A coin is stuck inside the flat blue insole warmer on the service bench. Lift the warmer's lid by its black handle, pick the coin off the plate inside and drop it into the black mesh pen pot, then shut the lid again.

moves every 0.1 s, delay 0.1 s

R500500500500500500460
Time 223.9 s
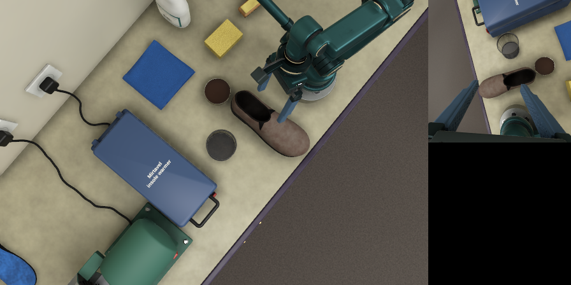C586 R534728286486592463455528585080

R499502496501499501460
R498504490502497503460
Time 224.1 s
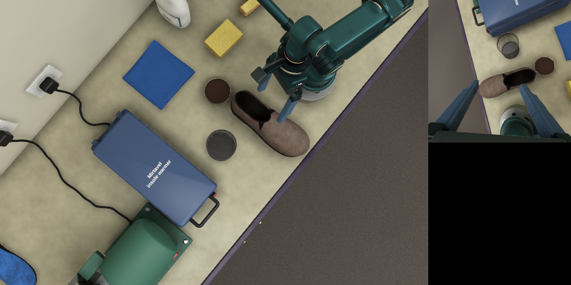C586 R534729286486592463455527585048

R495509478505495506476
R491514466508492509500
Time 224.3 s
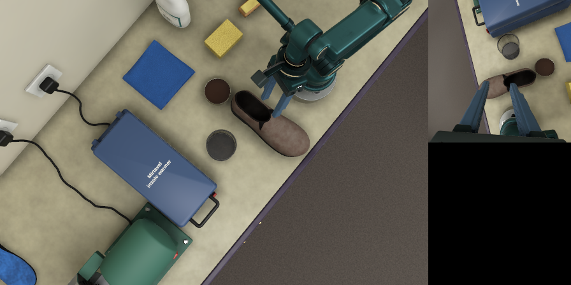C586 R533730284485592464452525584024

R488518455510490513500
R486521447511489516500
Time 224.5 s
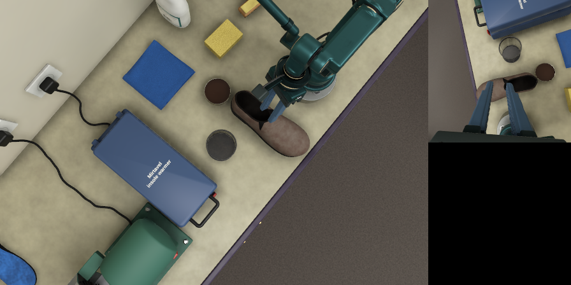C586 R532732280482593468449519584024

R485522442512489519500
R484522440512489520500
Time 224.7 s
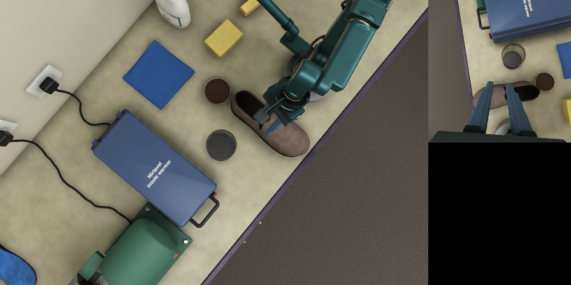C586 R530735271476593473443509581024

R484523440512489521500
R482523440511489522500
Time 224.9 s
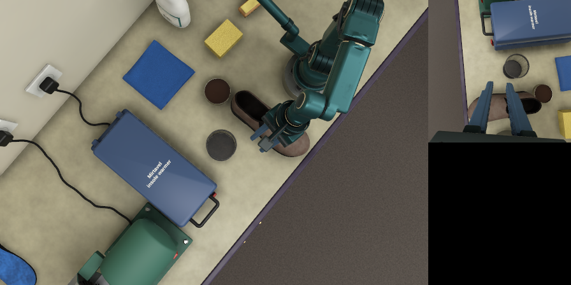C586 R526739260465592480437493577024

R481523441511489522500
R480523441510489522500
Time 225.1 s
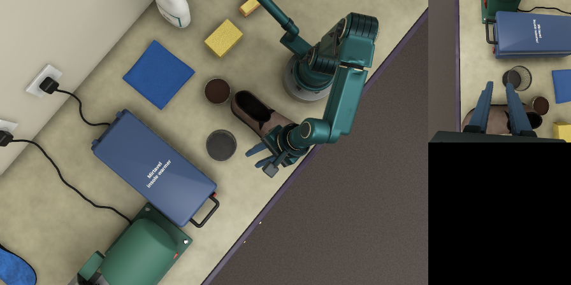C586 R523743251456588483434481573024

R479524442510489523500
R477525444509490523500
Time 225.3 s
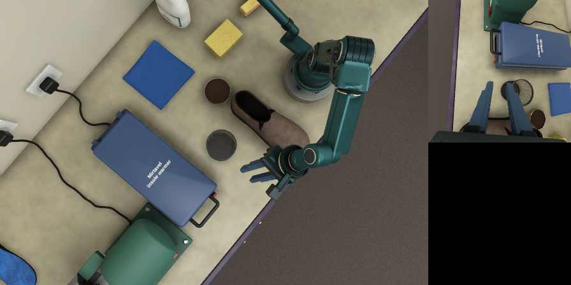C586 R521746244449585485433472569024

R475526447508490523500
R473526452507490522500
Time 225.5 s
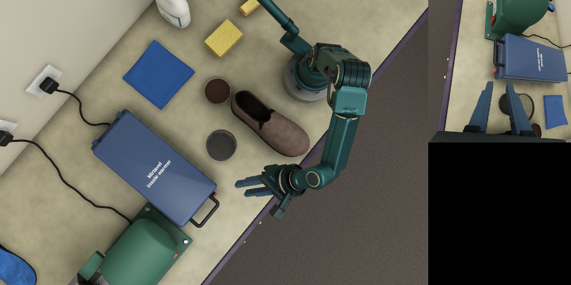C586 R516751233437577487434457562024

R473524461506491519500
R477520473505493514500
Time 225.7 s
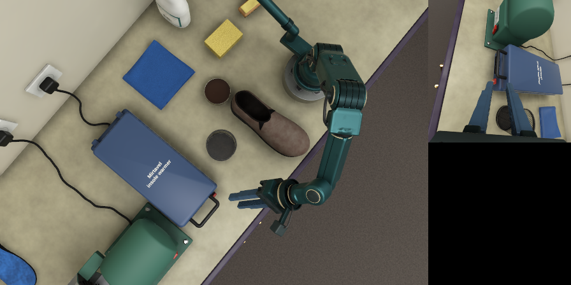C586 R513754228431571487436449557024

R482514484504496509500
R489507493502498505500
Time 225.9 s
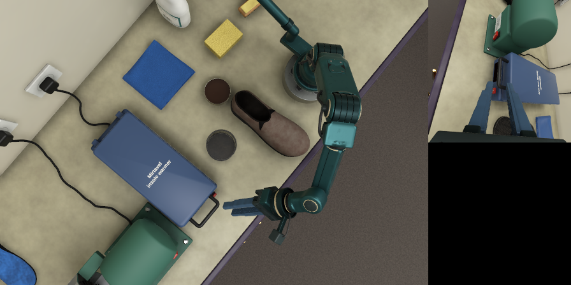C586 R510757223427567486438443553024

R494503497
hold
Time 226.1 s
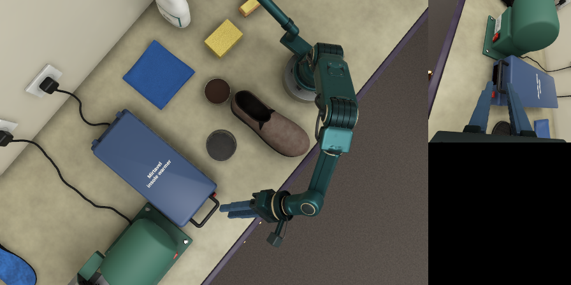C586 R508758222425565486439440552024

hold
hold
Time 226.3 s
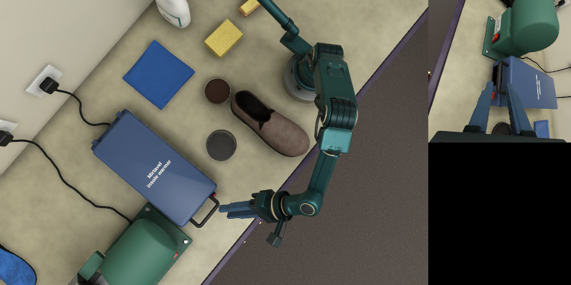C586 R508758222425564486439440552024

R496504499
R491508498
R482515496501499500500
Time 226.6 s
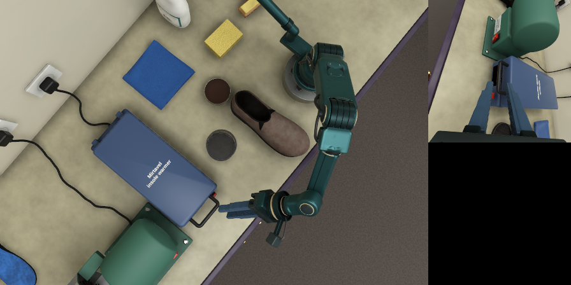C586 R507759222425564486439440552024

R476521494
R473523494
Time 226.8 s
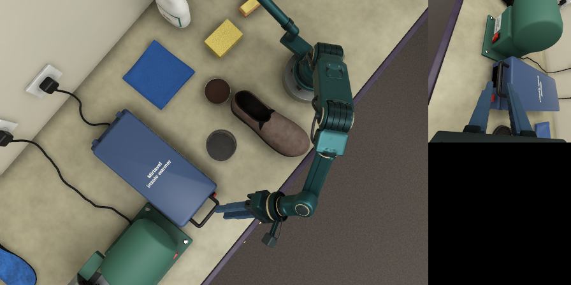C586 R505761222425564486439440551024

R475522494
R481517496
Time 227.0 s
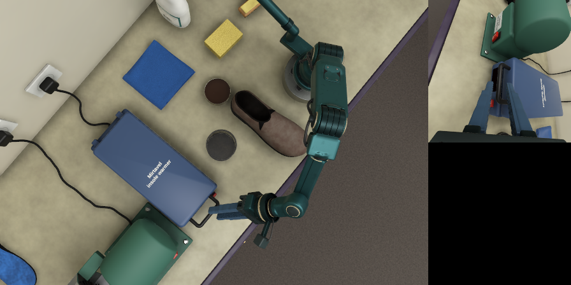C586 R500765220425565486439440551024

R487512497
R492507498
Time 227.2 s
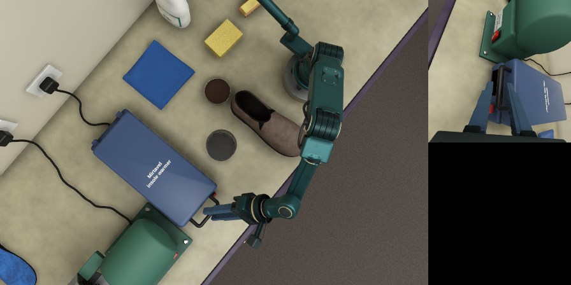C586 R497768220425565486439440551024

hold
hold
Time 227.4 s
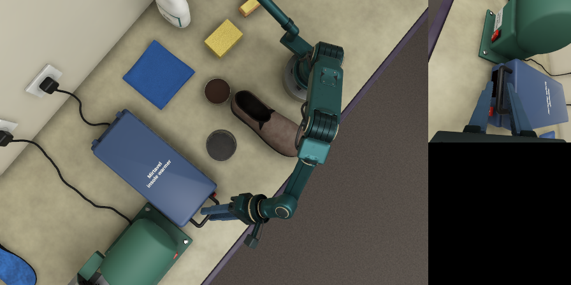C586 R496769220425565486439440551024

R500500500500500501476
hold
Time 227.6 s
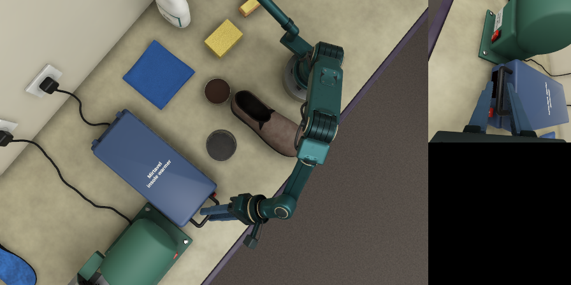C586 R496769219425564486439440551014

hold
hold
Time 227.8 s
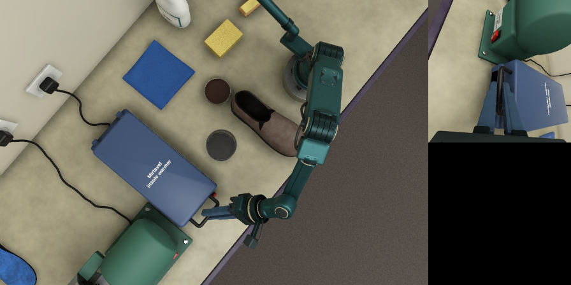C586 R496769219424564486439439551010

R501499500
R500493500500500501500
R499484501500499502500
R497467502500497505500
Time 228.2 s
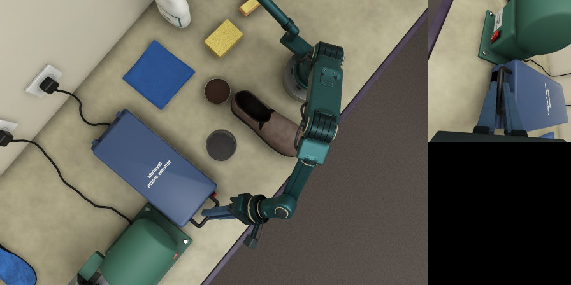C586 R496769219424564486439439551010

R494451504500496508500
R490438507500494511500
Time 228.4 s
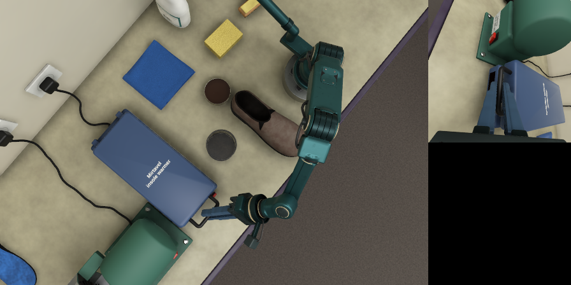C586 R495765220424563485439439550010

R486430511500494513500
R481427514501493514500
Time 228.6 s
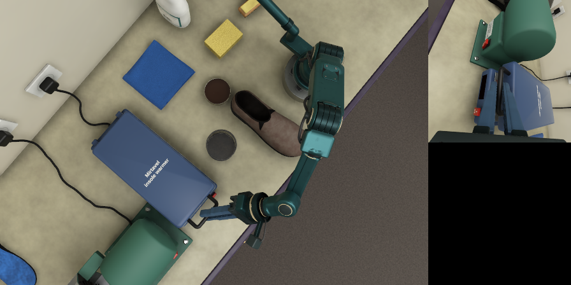C586 R494754221421558482441435548010

R477426518502493515500
R473428521503493515500
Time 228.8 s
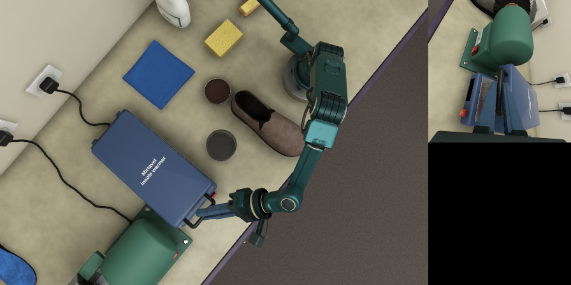C586 R491742223417552479444431546010

R469430524505493516500
R466433527506494516500
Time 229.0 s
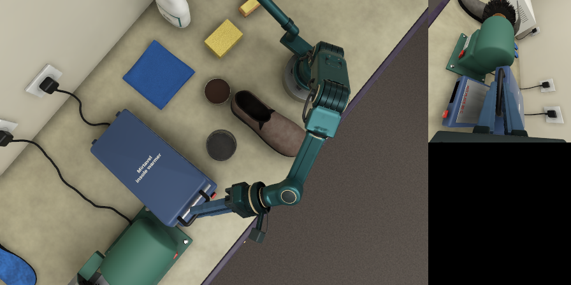C586 R487731226415546476448426543010

R463436530508494517500
R459439532510495517500
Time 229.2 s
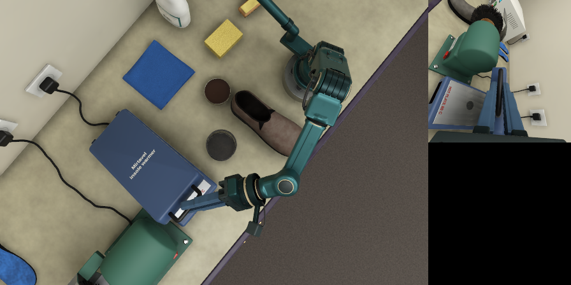C586 R484723229412542475452422540010

R457442535511496517500
R454446537512497517500
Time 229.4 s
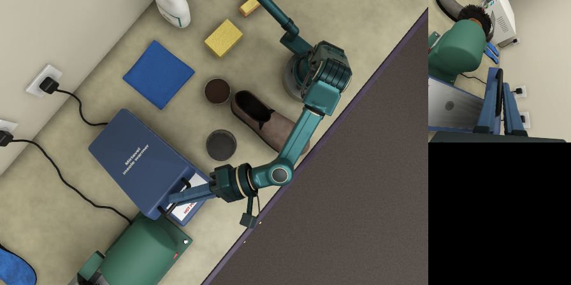C586 R478713234410535475458417536010

R452450539512497516500
R450455540513498516500
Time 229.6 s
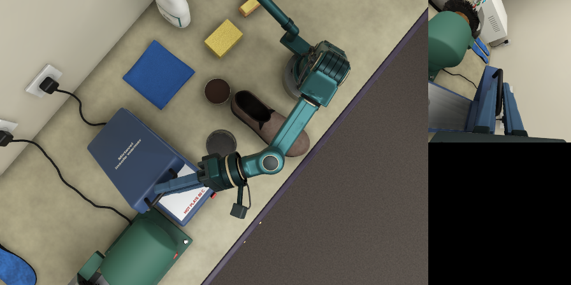C586 R471704239407528475465411530010

R449459541512499515500
R449465541512499513500
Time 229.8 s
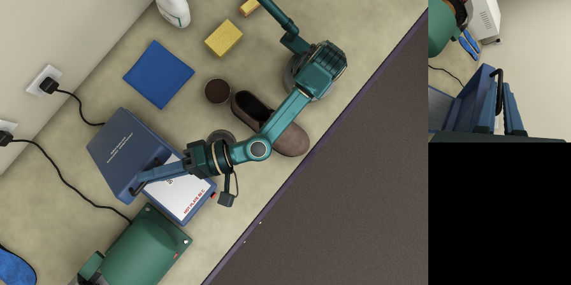C586 R463697246406522476472407524010

R452472539510499511500
R462480531508499509500
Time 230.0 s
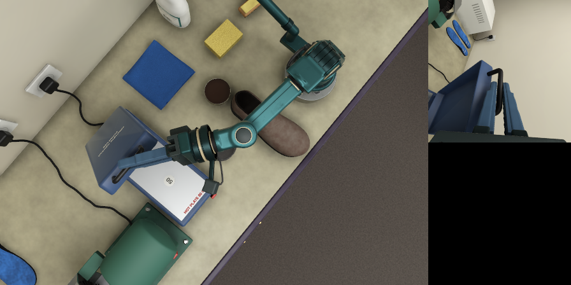C586 R453690254404515477481403517010

R473487522506499506500
R485493513
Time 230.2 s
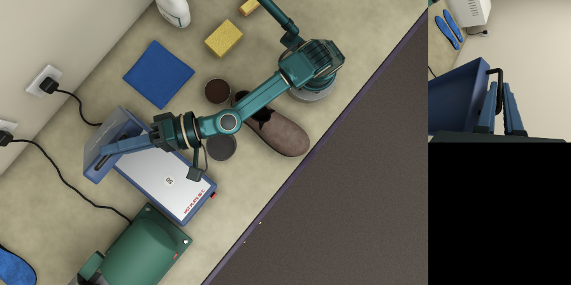C586 R448687258403512477485402514010

hold
hold
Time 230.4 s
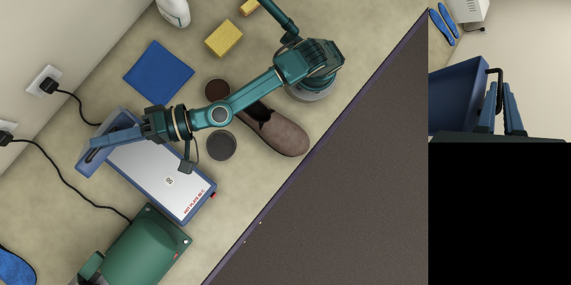C586 R444686261403510478487402512010

R499499501
R500499500501499500500
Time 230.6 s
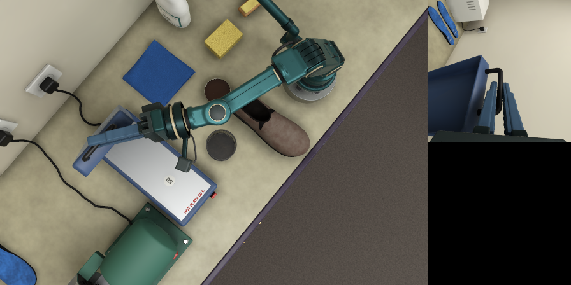C586 R444686261403510478487401511010

R500499500
hold
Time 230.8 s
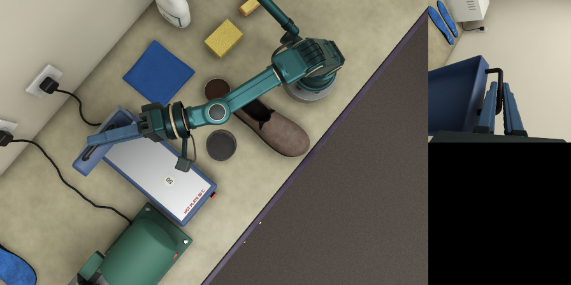C586 R444685261403510478487401511010

R500500500501499500514
hold
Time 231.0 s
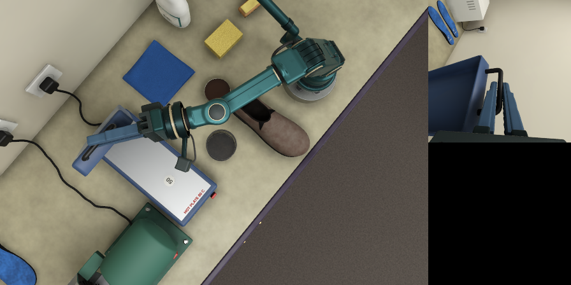C586 R444685261403510478487401511014

hold
hold
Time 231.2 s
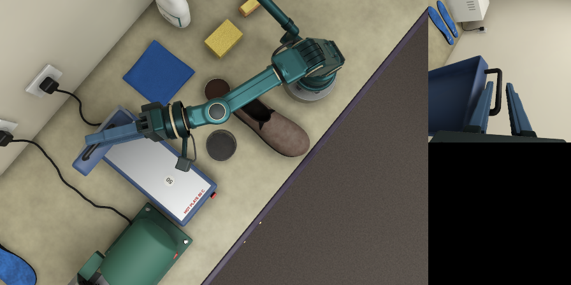C586 R444685261403510477488401511024

R502501500
R509500502501500500500
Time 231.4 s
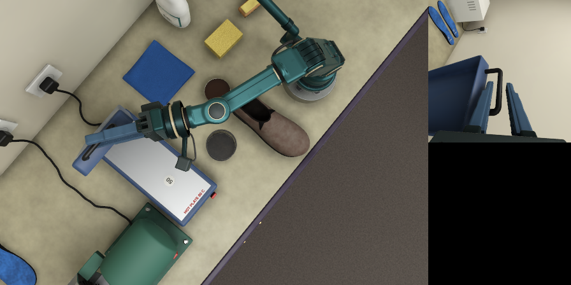C586 R444685261403510477487401510024

R518499504500500500500
R532498507495500498500
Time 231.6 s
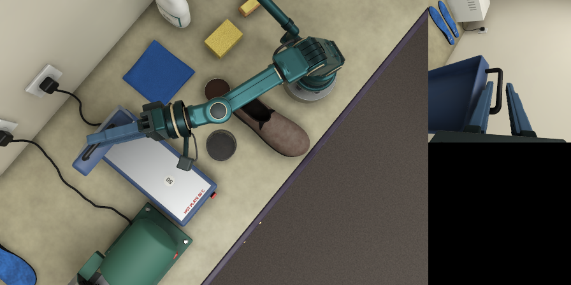C586 R445685262403510477487401510024

R543501509489501495500
R544513505484501491500
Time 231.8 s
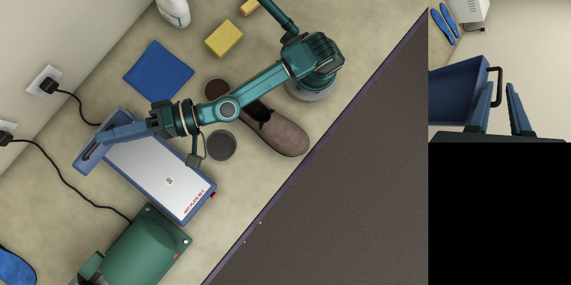C586 R450685263403510477487402512024

R538529500481502487500
R529542494480502485500
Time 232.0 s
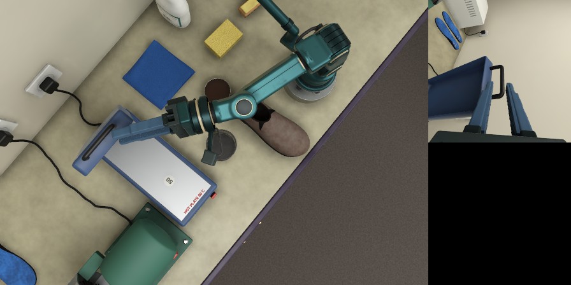C586 R459688263404514476481405524024

R523549489480503484500
R518552487481504484500
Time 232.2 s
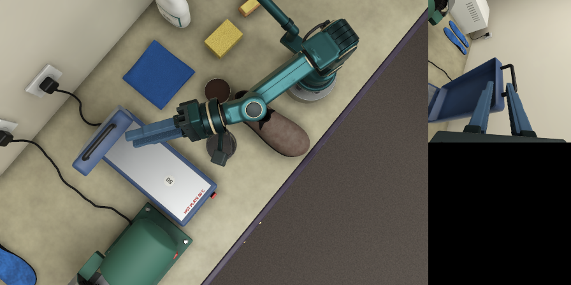C586 R462693263405518476475409532024

R516553486481504483524
R514554485481504483500
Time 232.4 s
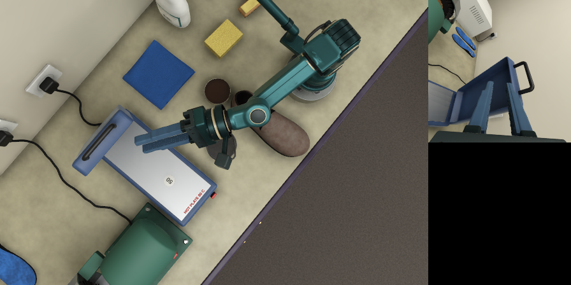C586 R465701260406523476469415542024

R513554485481504483500
R512554484482505483500
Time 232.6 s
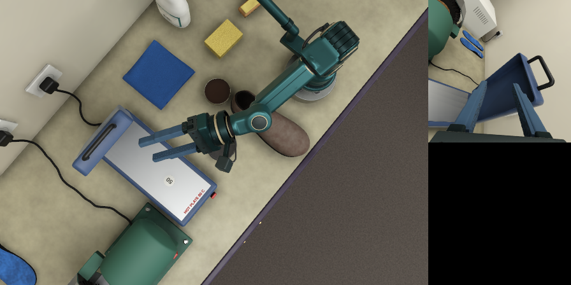C586 R468712257408530475461425553048

R511554485482505482500
R511554485482506482500
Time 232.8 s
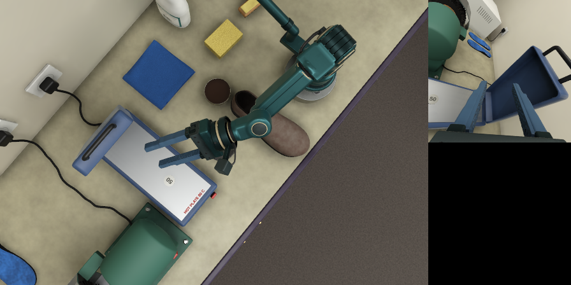C586 R469720255410536474456435562048

R510554485482506482500
R509554485483507482500
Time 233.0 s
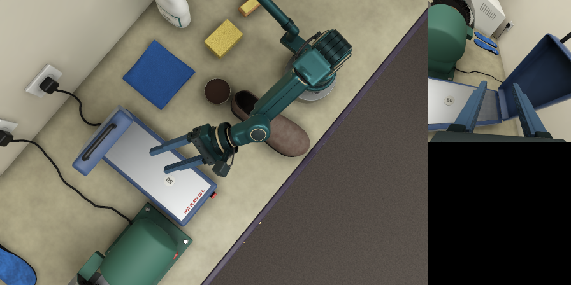C586 R471726253412540473453443567048

R508554485483507482500
R507554485484507482500
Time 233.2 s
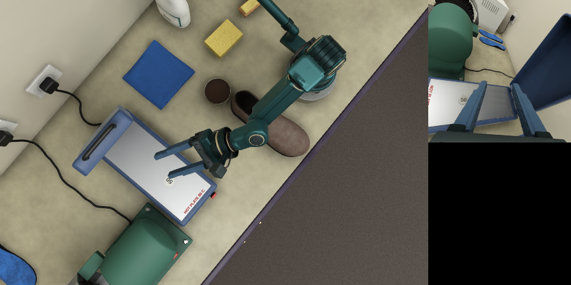C586 R472737250416547472451457575048

R505554485484508482500
R503554486484508481500
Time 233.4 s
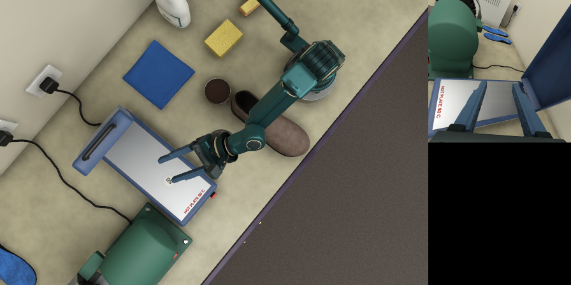C586 R473744248419551471450466579048

R500553486485509482500
R498549488486509483500
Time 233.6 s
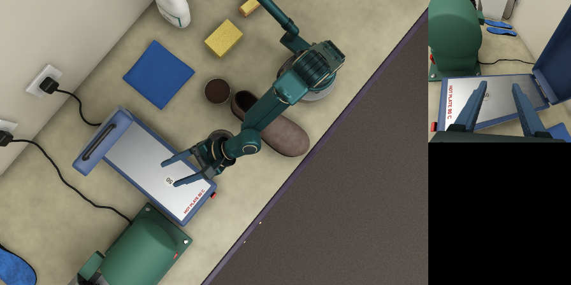C586 R473752246423557470451478584048

R496544490488508485500
R496533493490506488500
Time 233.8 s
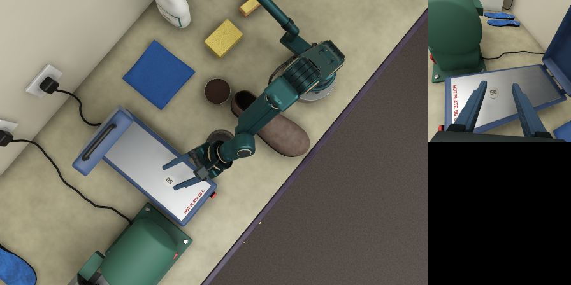C586 R473762244428562469455491589048

R496523495493504491500
R497513497496503495500
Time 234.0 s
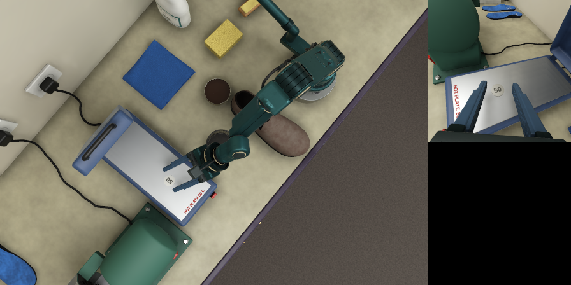C586 R472765243430564469456496590048

hold
hold
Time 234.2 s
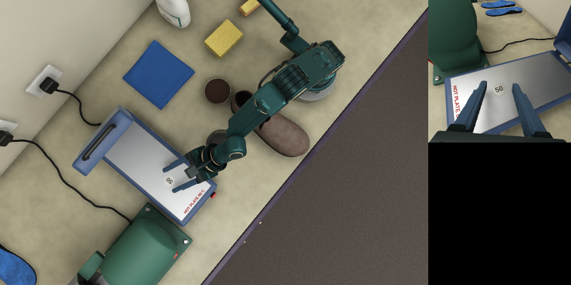C586 R472767242431566468458500591048

hold
hold
R497505499
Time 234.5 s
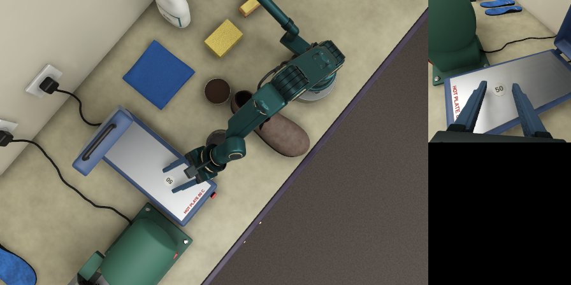C586 R472768242432566468458500591048

R494511498
R493514498
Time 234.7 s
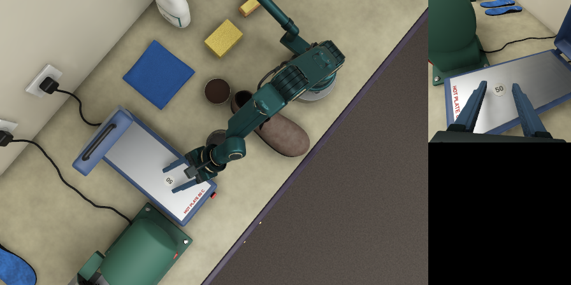C586 R471768242432566468458500591048

R494513499
R496510500
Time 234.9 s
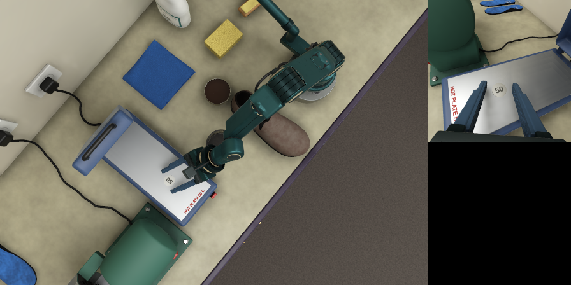C586 R470771242432566468458500591048

R498506500
hold
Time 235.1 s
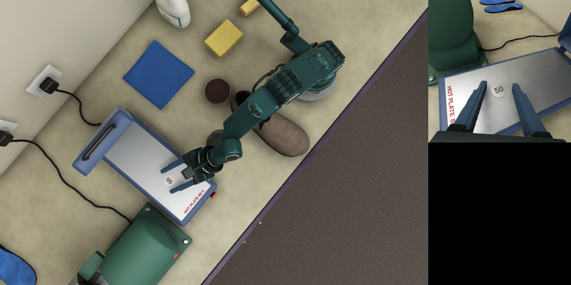C586 R469772242431566468458500591048

hold
hold
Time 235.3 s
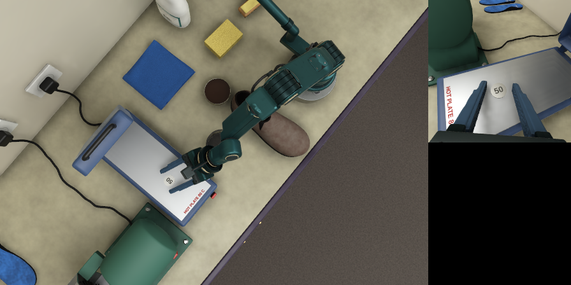C586 R469772242431565468458500591048

R500502500500500500460
R500502500500500500460
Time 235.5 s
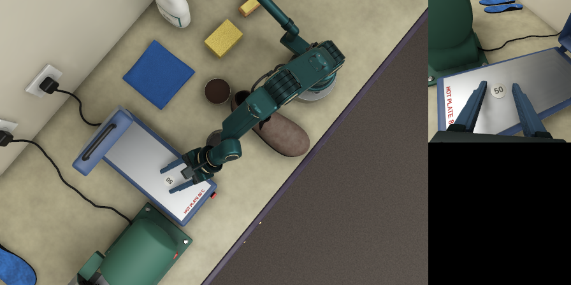C586 R469772242431565468458500591044

R500502500500500500460
R501502500500500499490
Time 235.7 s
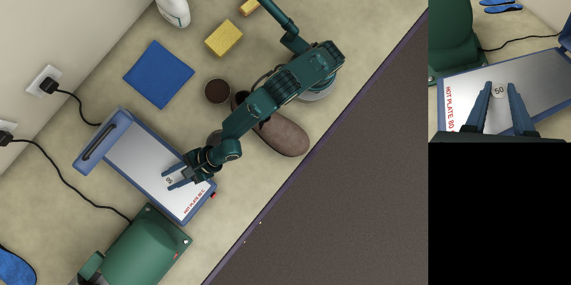C586 R469772242431565468458500591029

R501501500500500499490
R503496502500501499490
R505488504499502500500
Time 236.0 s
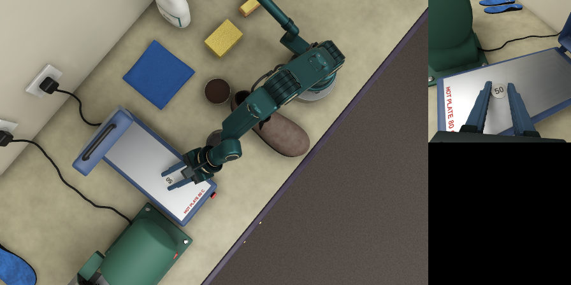C586 R469772242431565468458500591029

R512473509498505501500
R520461514497508501500
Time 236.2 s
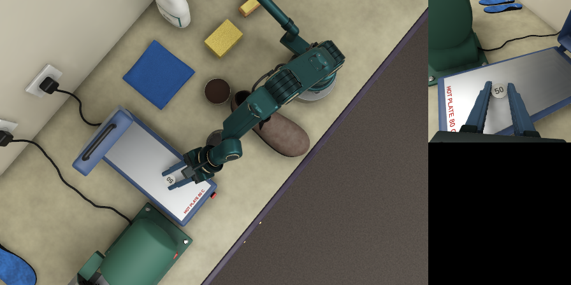C586 R470771242431565469459501591029

R534458523497511500500
R545464531498514499500
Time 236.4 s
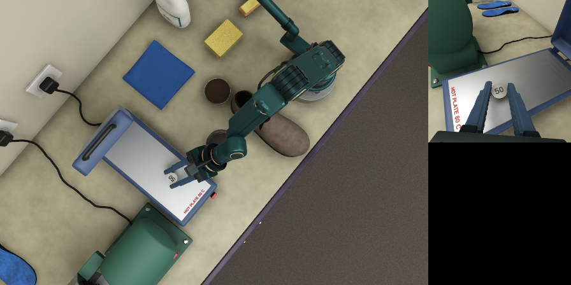C586 R472766244430564470462502592029

R555478539500515497500
R559492544502516495500
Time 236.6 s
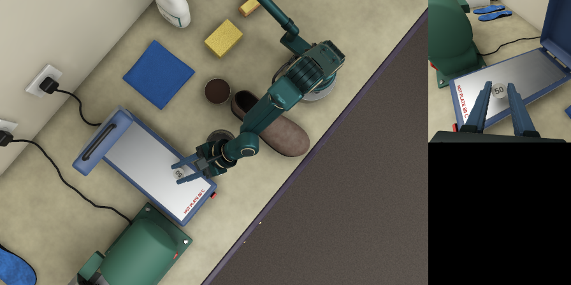C586 R479759247428564473468504595029

R559504545504516493500
R555512542504516492500
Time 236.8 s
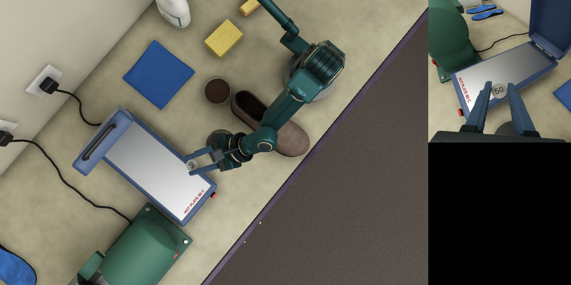C586 R490756255427566481478504598029

R544515533505513493500
R531514524504509495500
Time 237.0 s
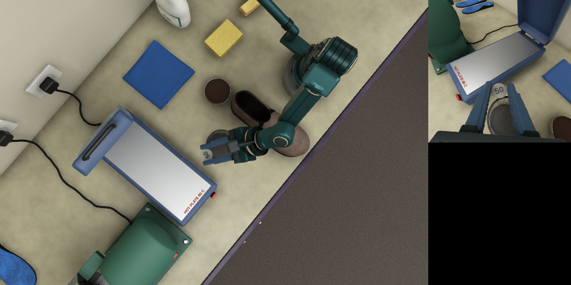C586 R497758260428568486484503599029

R517510514503505497500
R508505507502503498500
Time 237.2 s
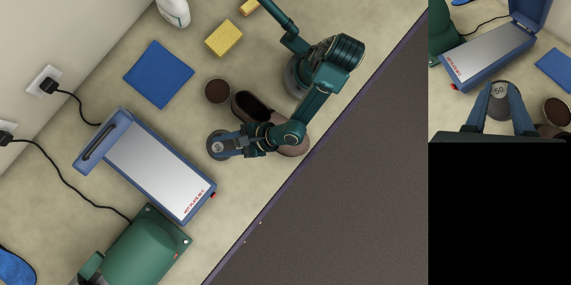C586 R503760265430571492491501600029

hold
R501501501
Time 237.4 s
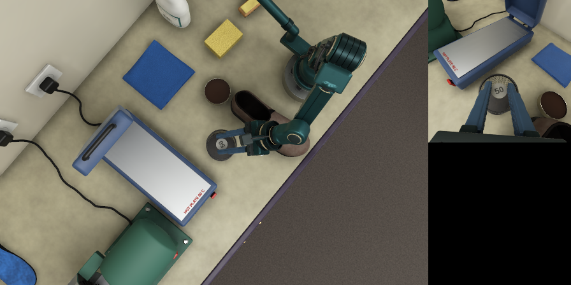C586 R505761266431572495492500600029

hold
hold
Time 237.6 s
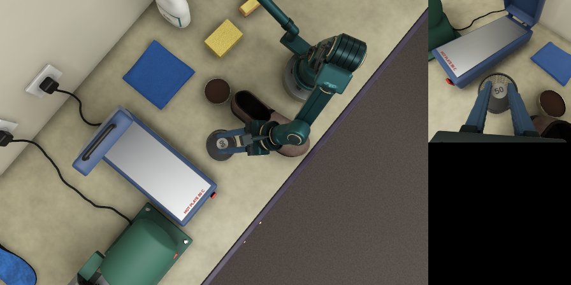C586 R505761266431572495493500600029

R500500500500500500511
hold
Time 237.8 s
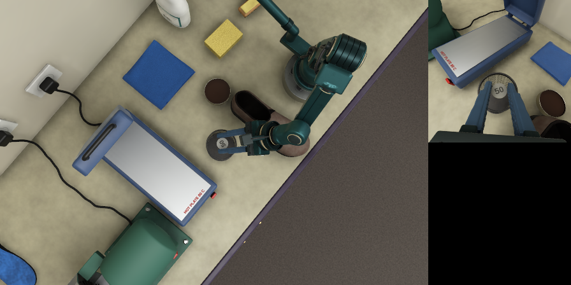C586 R505761266431572496493500600029

hold
hold
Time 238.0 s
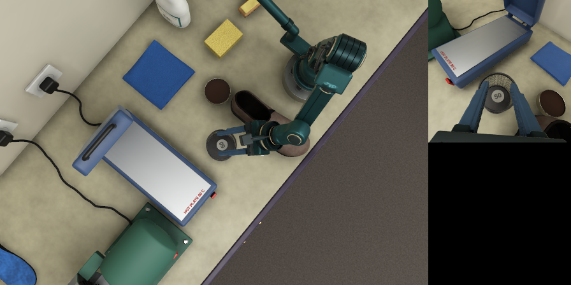C586 R505761266431572496493500600040

R500499500
R499494500501498502500
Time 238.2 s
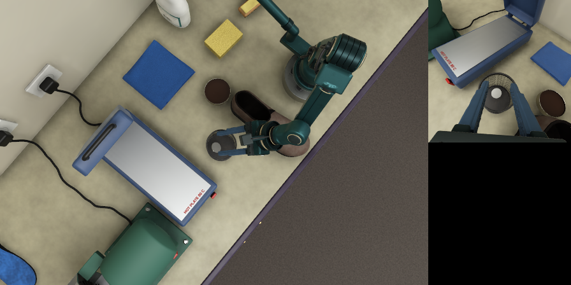C586 R505761266431572496493500600040

R498488500503495504500
R495476500507492508500
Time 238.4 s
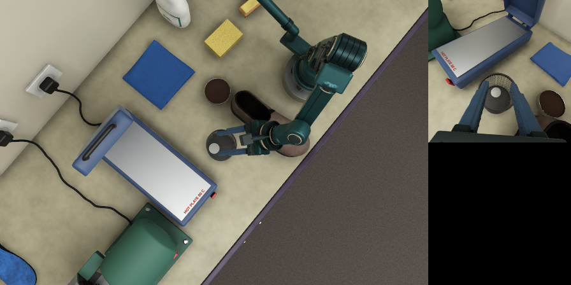C586 R505760266430572495492499600040

R491465500511489512500
R486456500514487514500
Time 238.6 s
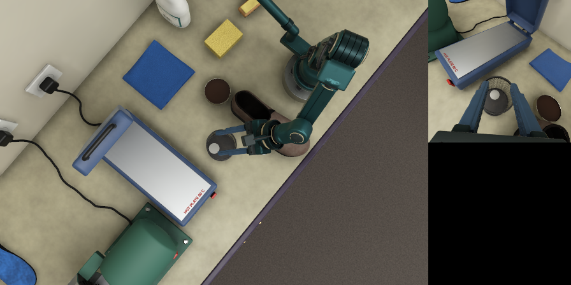C586 R504757266428569495488495599040

R483452501516486515484
R481451501517486516500
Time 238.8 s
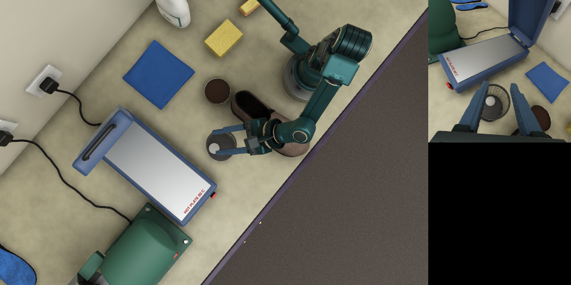C586 R501748266422562494480484597040

R480451502517486516500
R478451502517486516500
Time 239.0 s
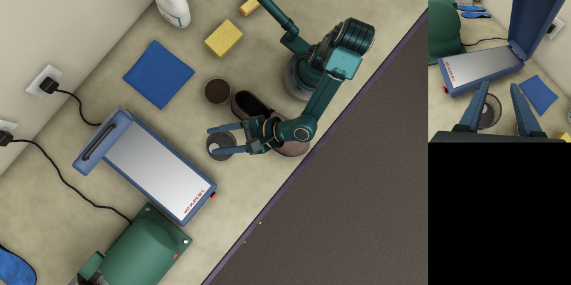C586 R498740267417556493474473593040

R478451502518487515500
R477452501519488515500
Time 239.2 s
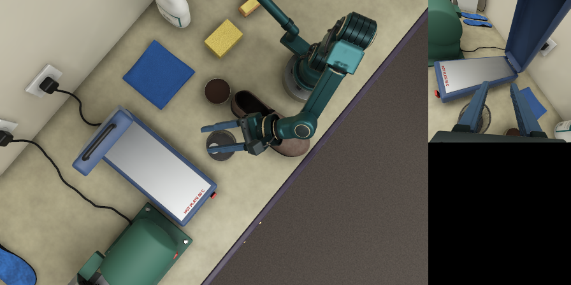C586 R495733267414550492470462588024

R477452501519488515500
R477453502519489515500
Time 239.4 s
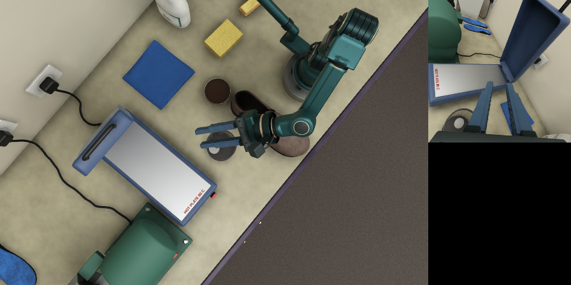C586 R491725267411544491468451581024

R477452501519489515500
R476453501520489515500
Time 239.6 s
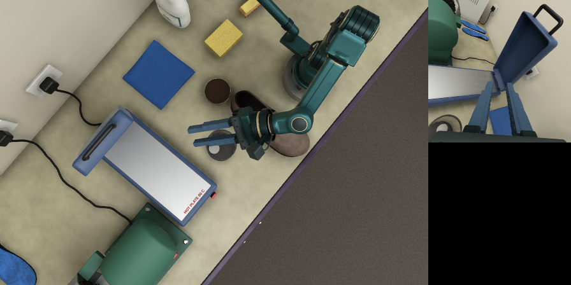C586 R487718267408538490467440573024

R476453501520489515500
R475453501520490515500
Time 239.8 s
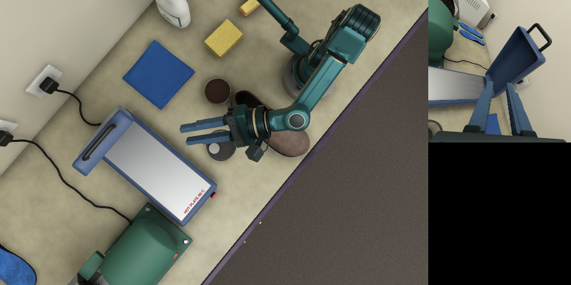C586 R484712268406534489468433567024

R474454500521490515500
R472455499521491515500
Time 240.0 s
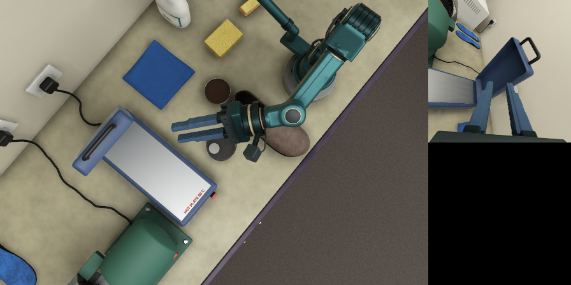C586 R479703268404526486471421554024

R470457499521491514500
R467459498521491514500
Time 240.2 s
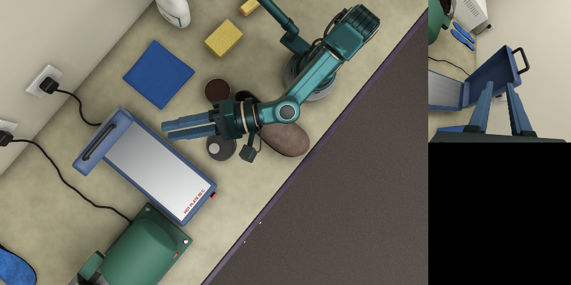C586 R476698268404522484473415546024

R465462497521492514500
R464469495521493512500
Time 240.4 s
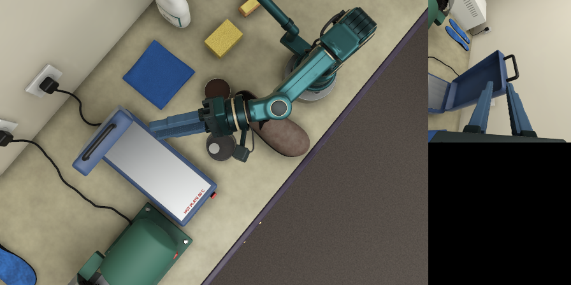C586 R471691267403517482478409535024

R466477494519494510500
R472486494515495507500
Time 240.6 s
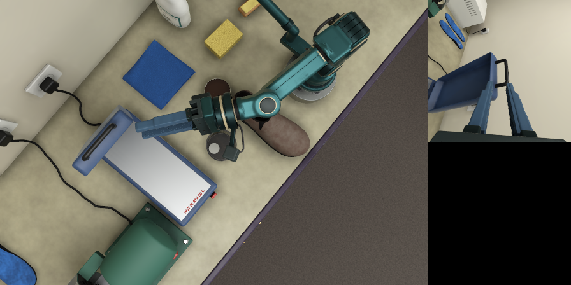C586 R465687267403513480483404523024

R480493496510496505500
R489497497506498503500
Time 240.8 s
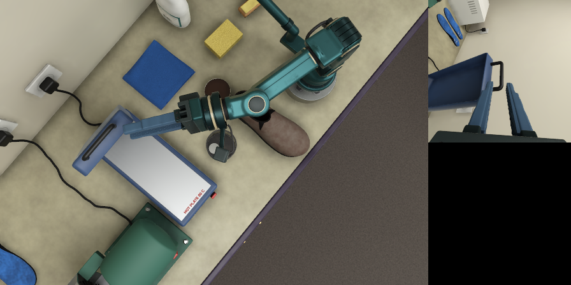C586 R460684266403511478486402514024

R495499499
hold
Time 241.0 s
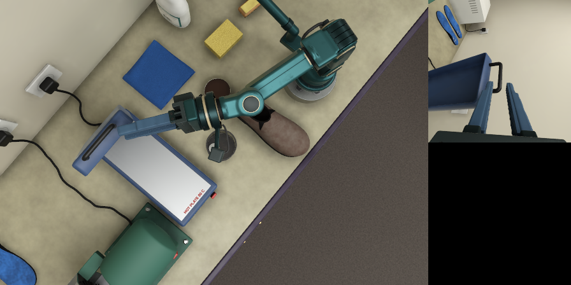C586 R459684265403510477487401511024

R499500500
hold
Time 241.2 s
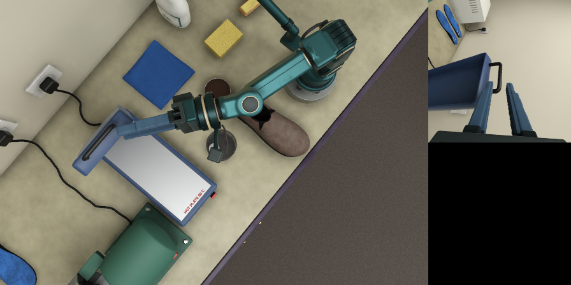C586 R458684265403510478487401511024

hold
R495500498
R489501497
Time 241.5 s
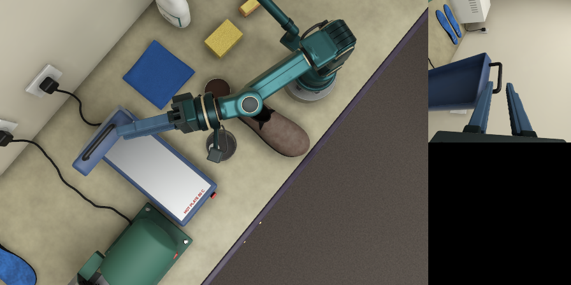C586 R458684265403510478487401511024

R479502494
R471503492500499500500
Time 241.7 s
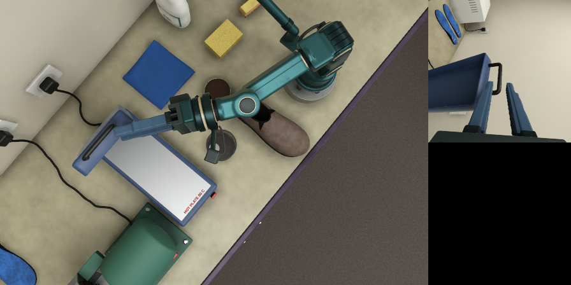C586 R456684265403510478487401511024

R468503491
R470503492
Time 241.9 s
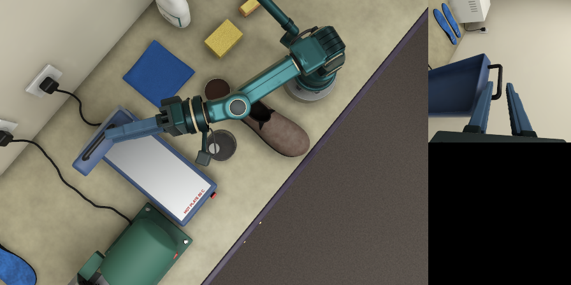C586 R452685264403510477487401511024

R477502494
R484501496
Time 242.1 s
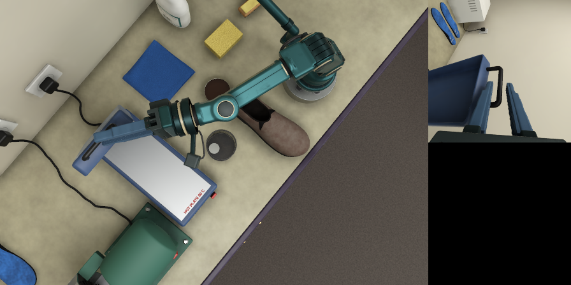C586 R447685262403510477487401510024

hold
hold
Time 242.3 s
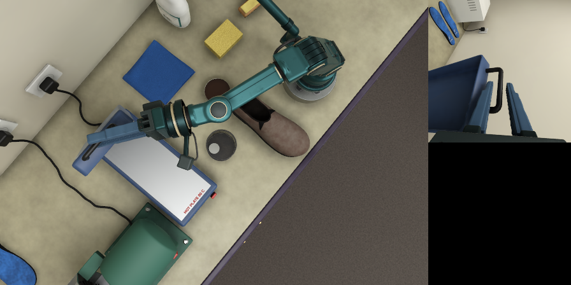C586 R444685262403510477487401511024

hold
R499500500500500500476
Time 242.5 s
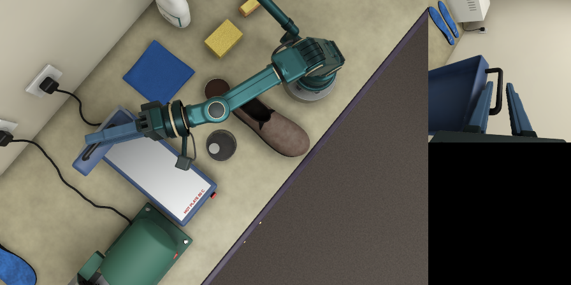C586 R444685262403510477487401510024

hold
R500500500
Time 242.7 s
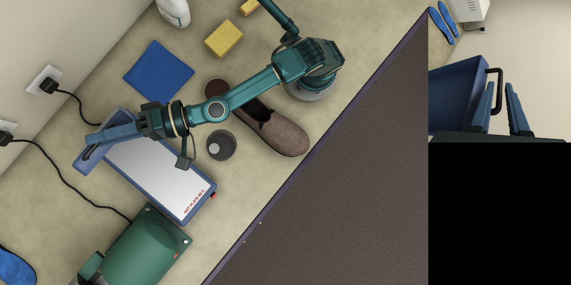C586 R444686262403510477487401511010

hold
R502500499
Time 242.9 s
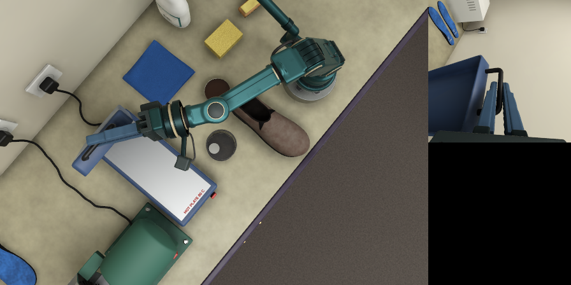C586 R444685262403510477487401511010

R507502494500500499500
R516506488498500497500
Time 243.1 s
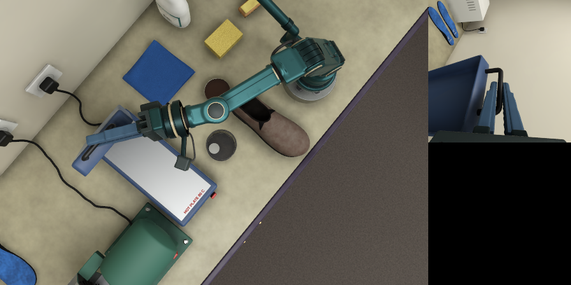C586 R444686261403510477487401511010

R530513476496500494500
R542521467493500491500
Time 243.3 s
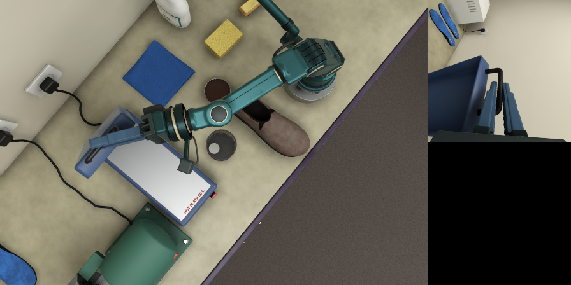C586 R446686260403511477486402512010

R551530460492500488500
R554536457490500486500
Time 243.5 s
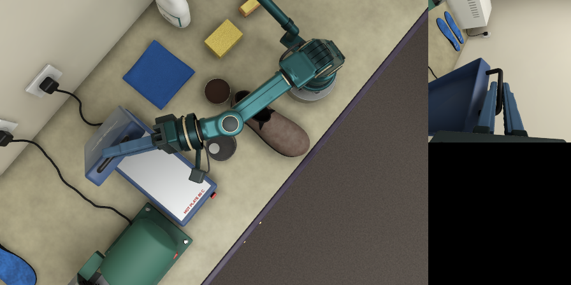C586 R454691253404515476481403517010

R553543457489501485500
R552548458488501483500
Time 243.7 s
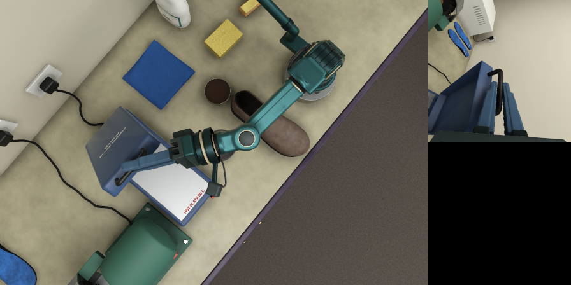C586 R463696246405520476474406523010

R549553460488502483500
R546557462489502482500
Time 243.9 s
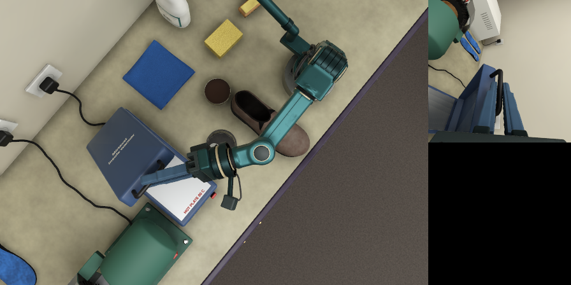C586 R469702241406525475468409528010

R543561465490503483500
R540565468491504483500
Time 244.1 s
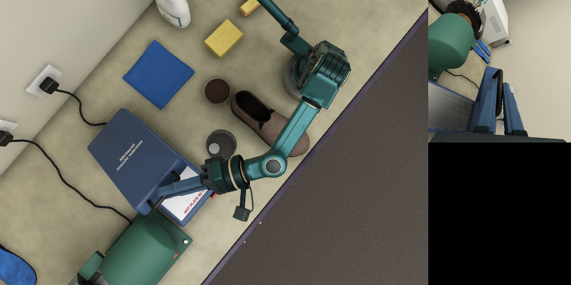C586 R477713234409534475459416535010

R537568471492506483500
R534571473494506483500
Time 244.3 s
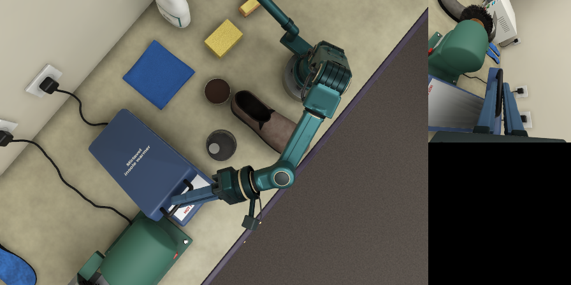C586 R482720230411538475455420538010

R529574477495507484500
R526575480496507485500
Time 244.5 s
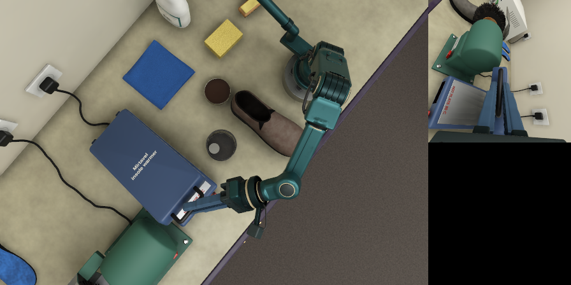C586 R487731226414545477449425542010

R521577484498507486500
R517576487499507486500
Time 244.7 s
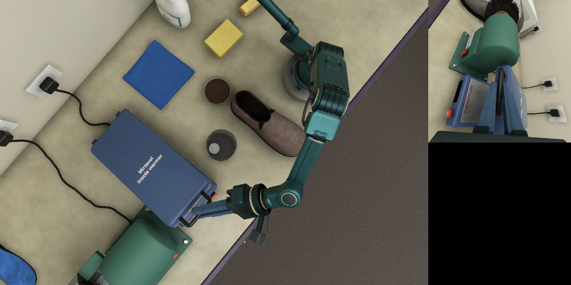C586 R492746222418553480444431546010

R513569491499507488500
R509560494499506489500
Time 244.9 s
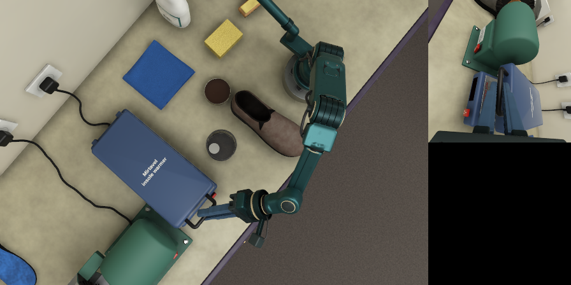C586 R494757220421558483442435548010

R506545496500504492500
R503531498500503495500
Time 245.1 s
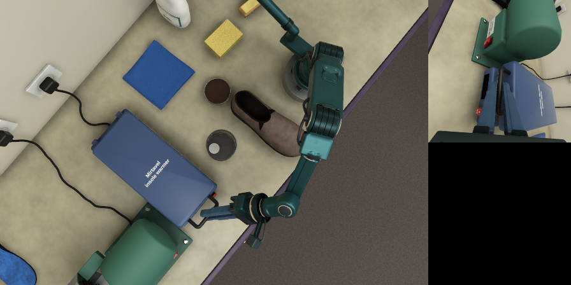C586 R495765220423562485440438550010

R502518499
hold
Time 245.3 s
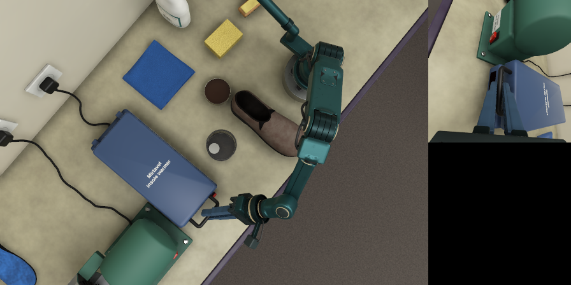C586 R496769220424564486439439551010

hold
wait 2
R501503499499500499514
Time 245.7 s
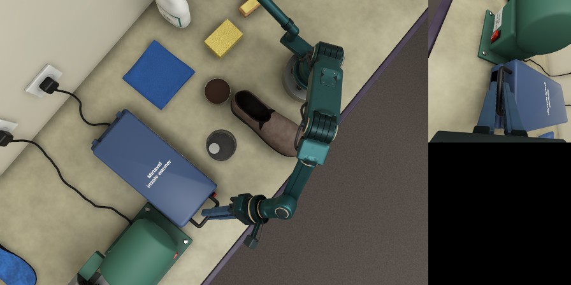C586 R496769220424564486439439551010

hold
hold
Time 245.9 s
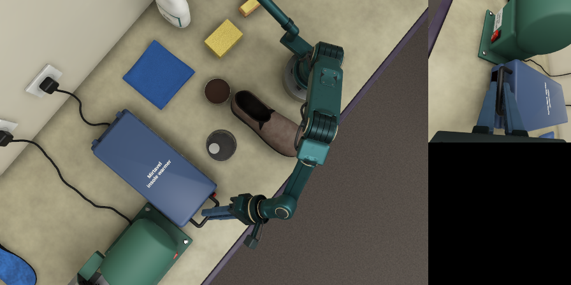C586 R496770219425564486439439551023

hold
R503497501
R508492502
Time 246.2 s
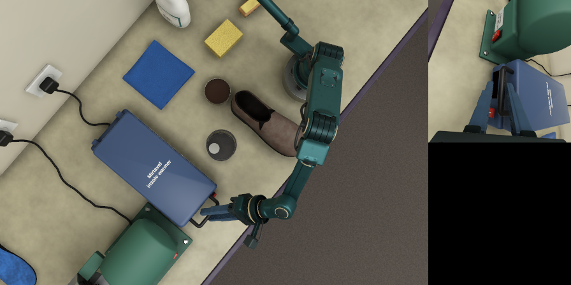C586 R496770219425564486439440551024

R519482504
R531470506501500500500
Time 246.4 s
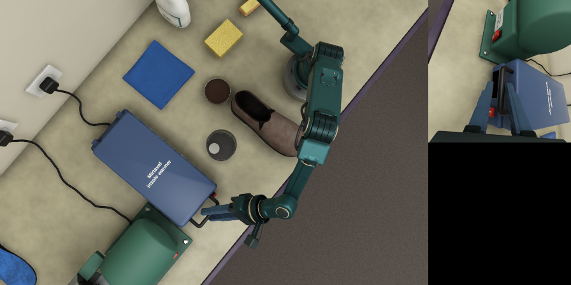C586 R497769219425564486439440551024

R539460508501500500540
R542452509500500500540
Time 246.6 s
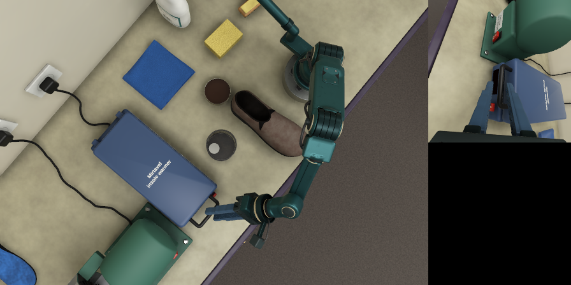C586 R500765220425564486439439551024

R536453508500501500540
R528461507500501500540
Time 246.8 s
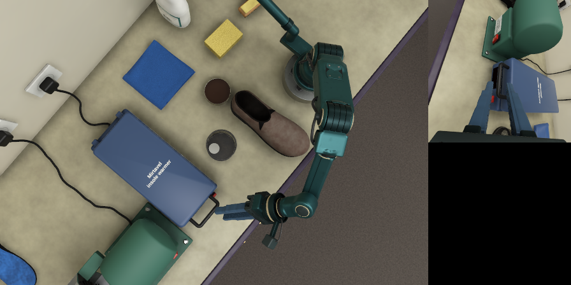C586 R507758221425564486439439551024

R518473504500500499540
R509486502500500499533
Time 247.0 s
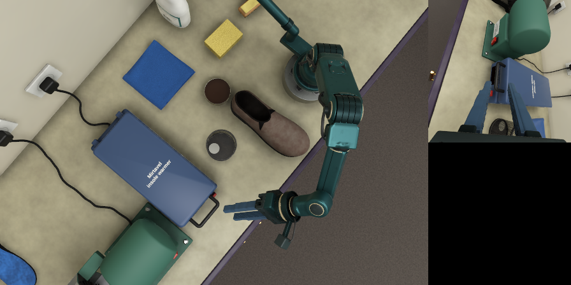C586 R513750222424564486439439551061

R504494501
hold
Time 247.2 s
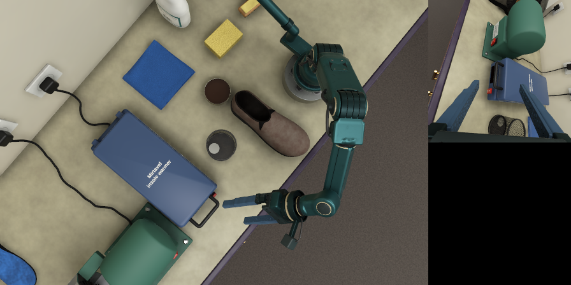C586 R514748223425564486439440551080

hold
hold
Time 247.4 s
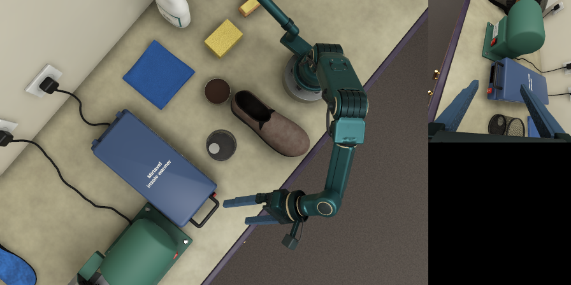C586 R515748223425565486439440551080

hold
hold
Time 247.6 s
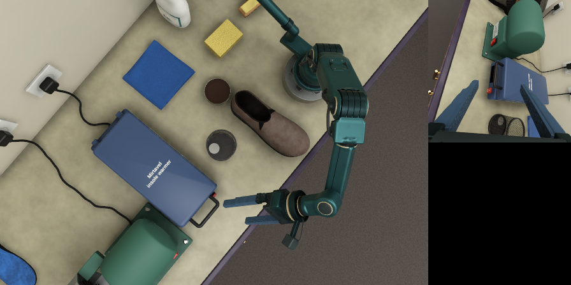C586 R515748223425565486439440551080

hold
hold
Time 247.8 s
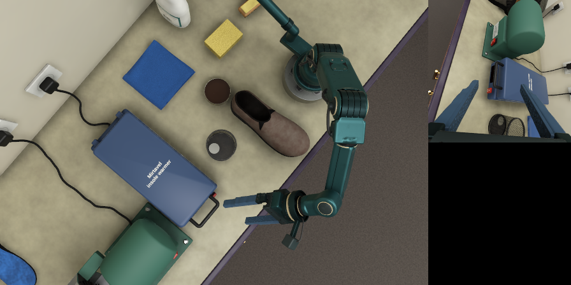C586 R515748223425565486439440551080

hold
hold
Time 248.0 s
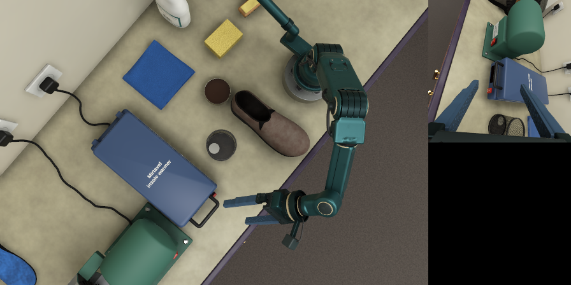C586 R515748223425565486439440551080

done
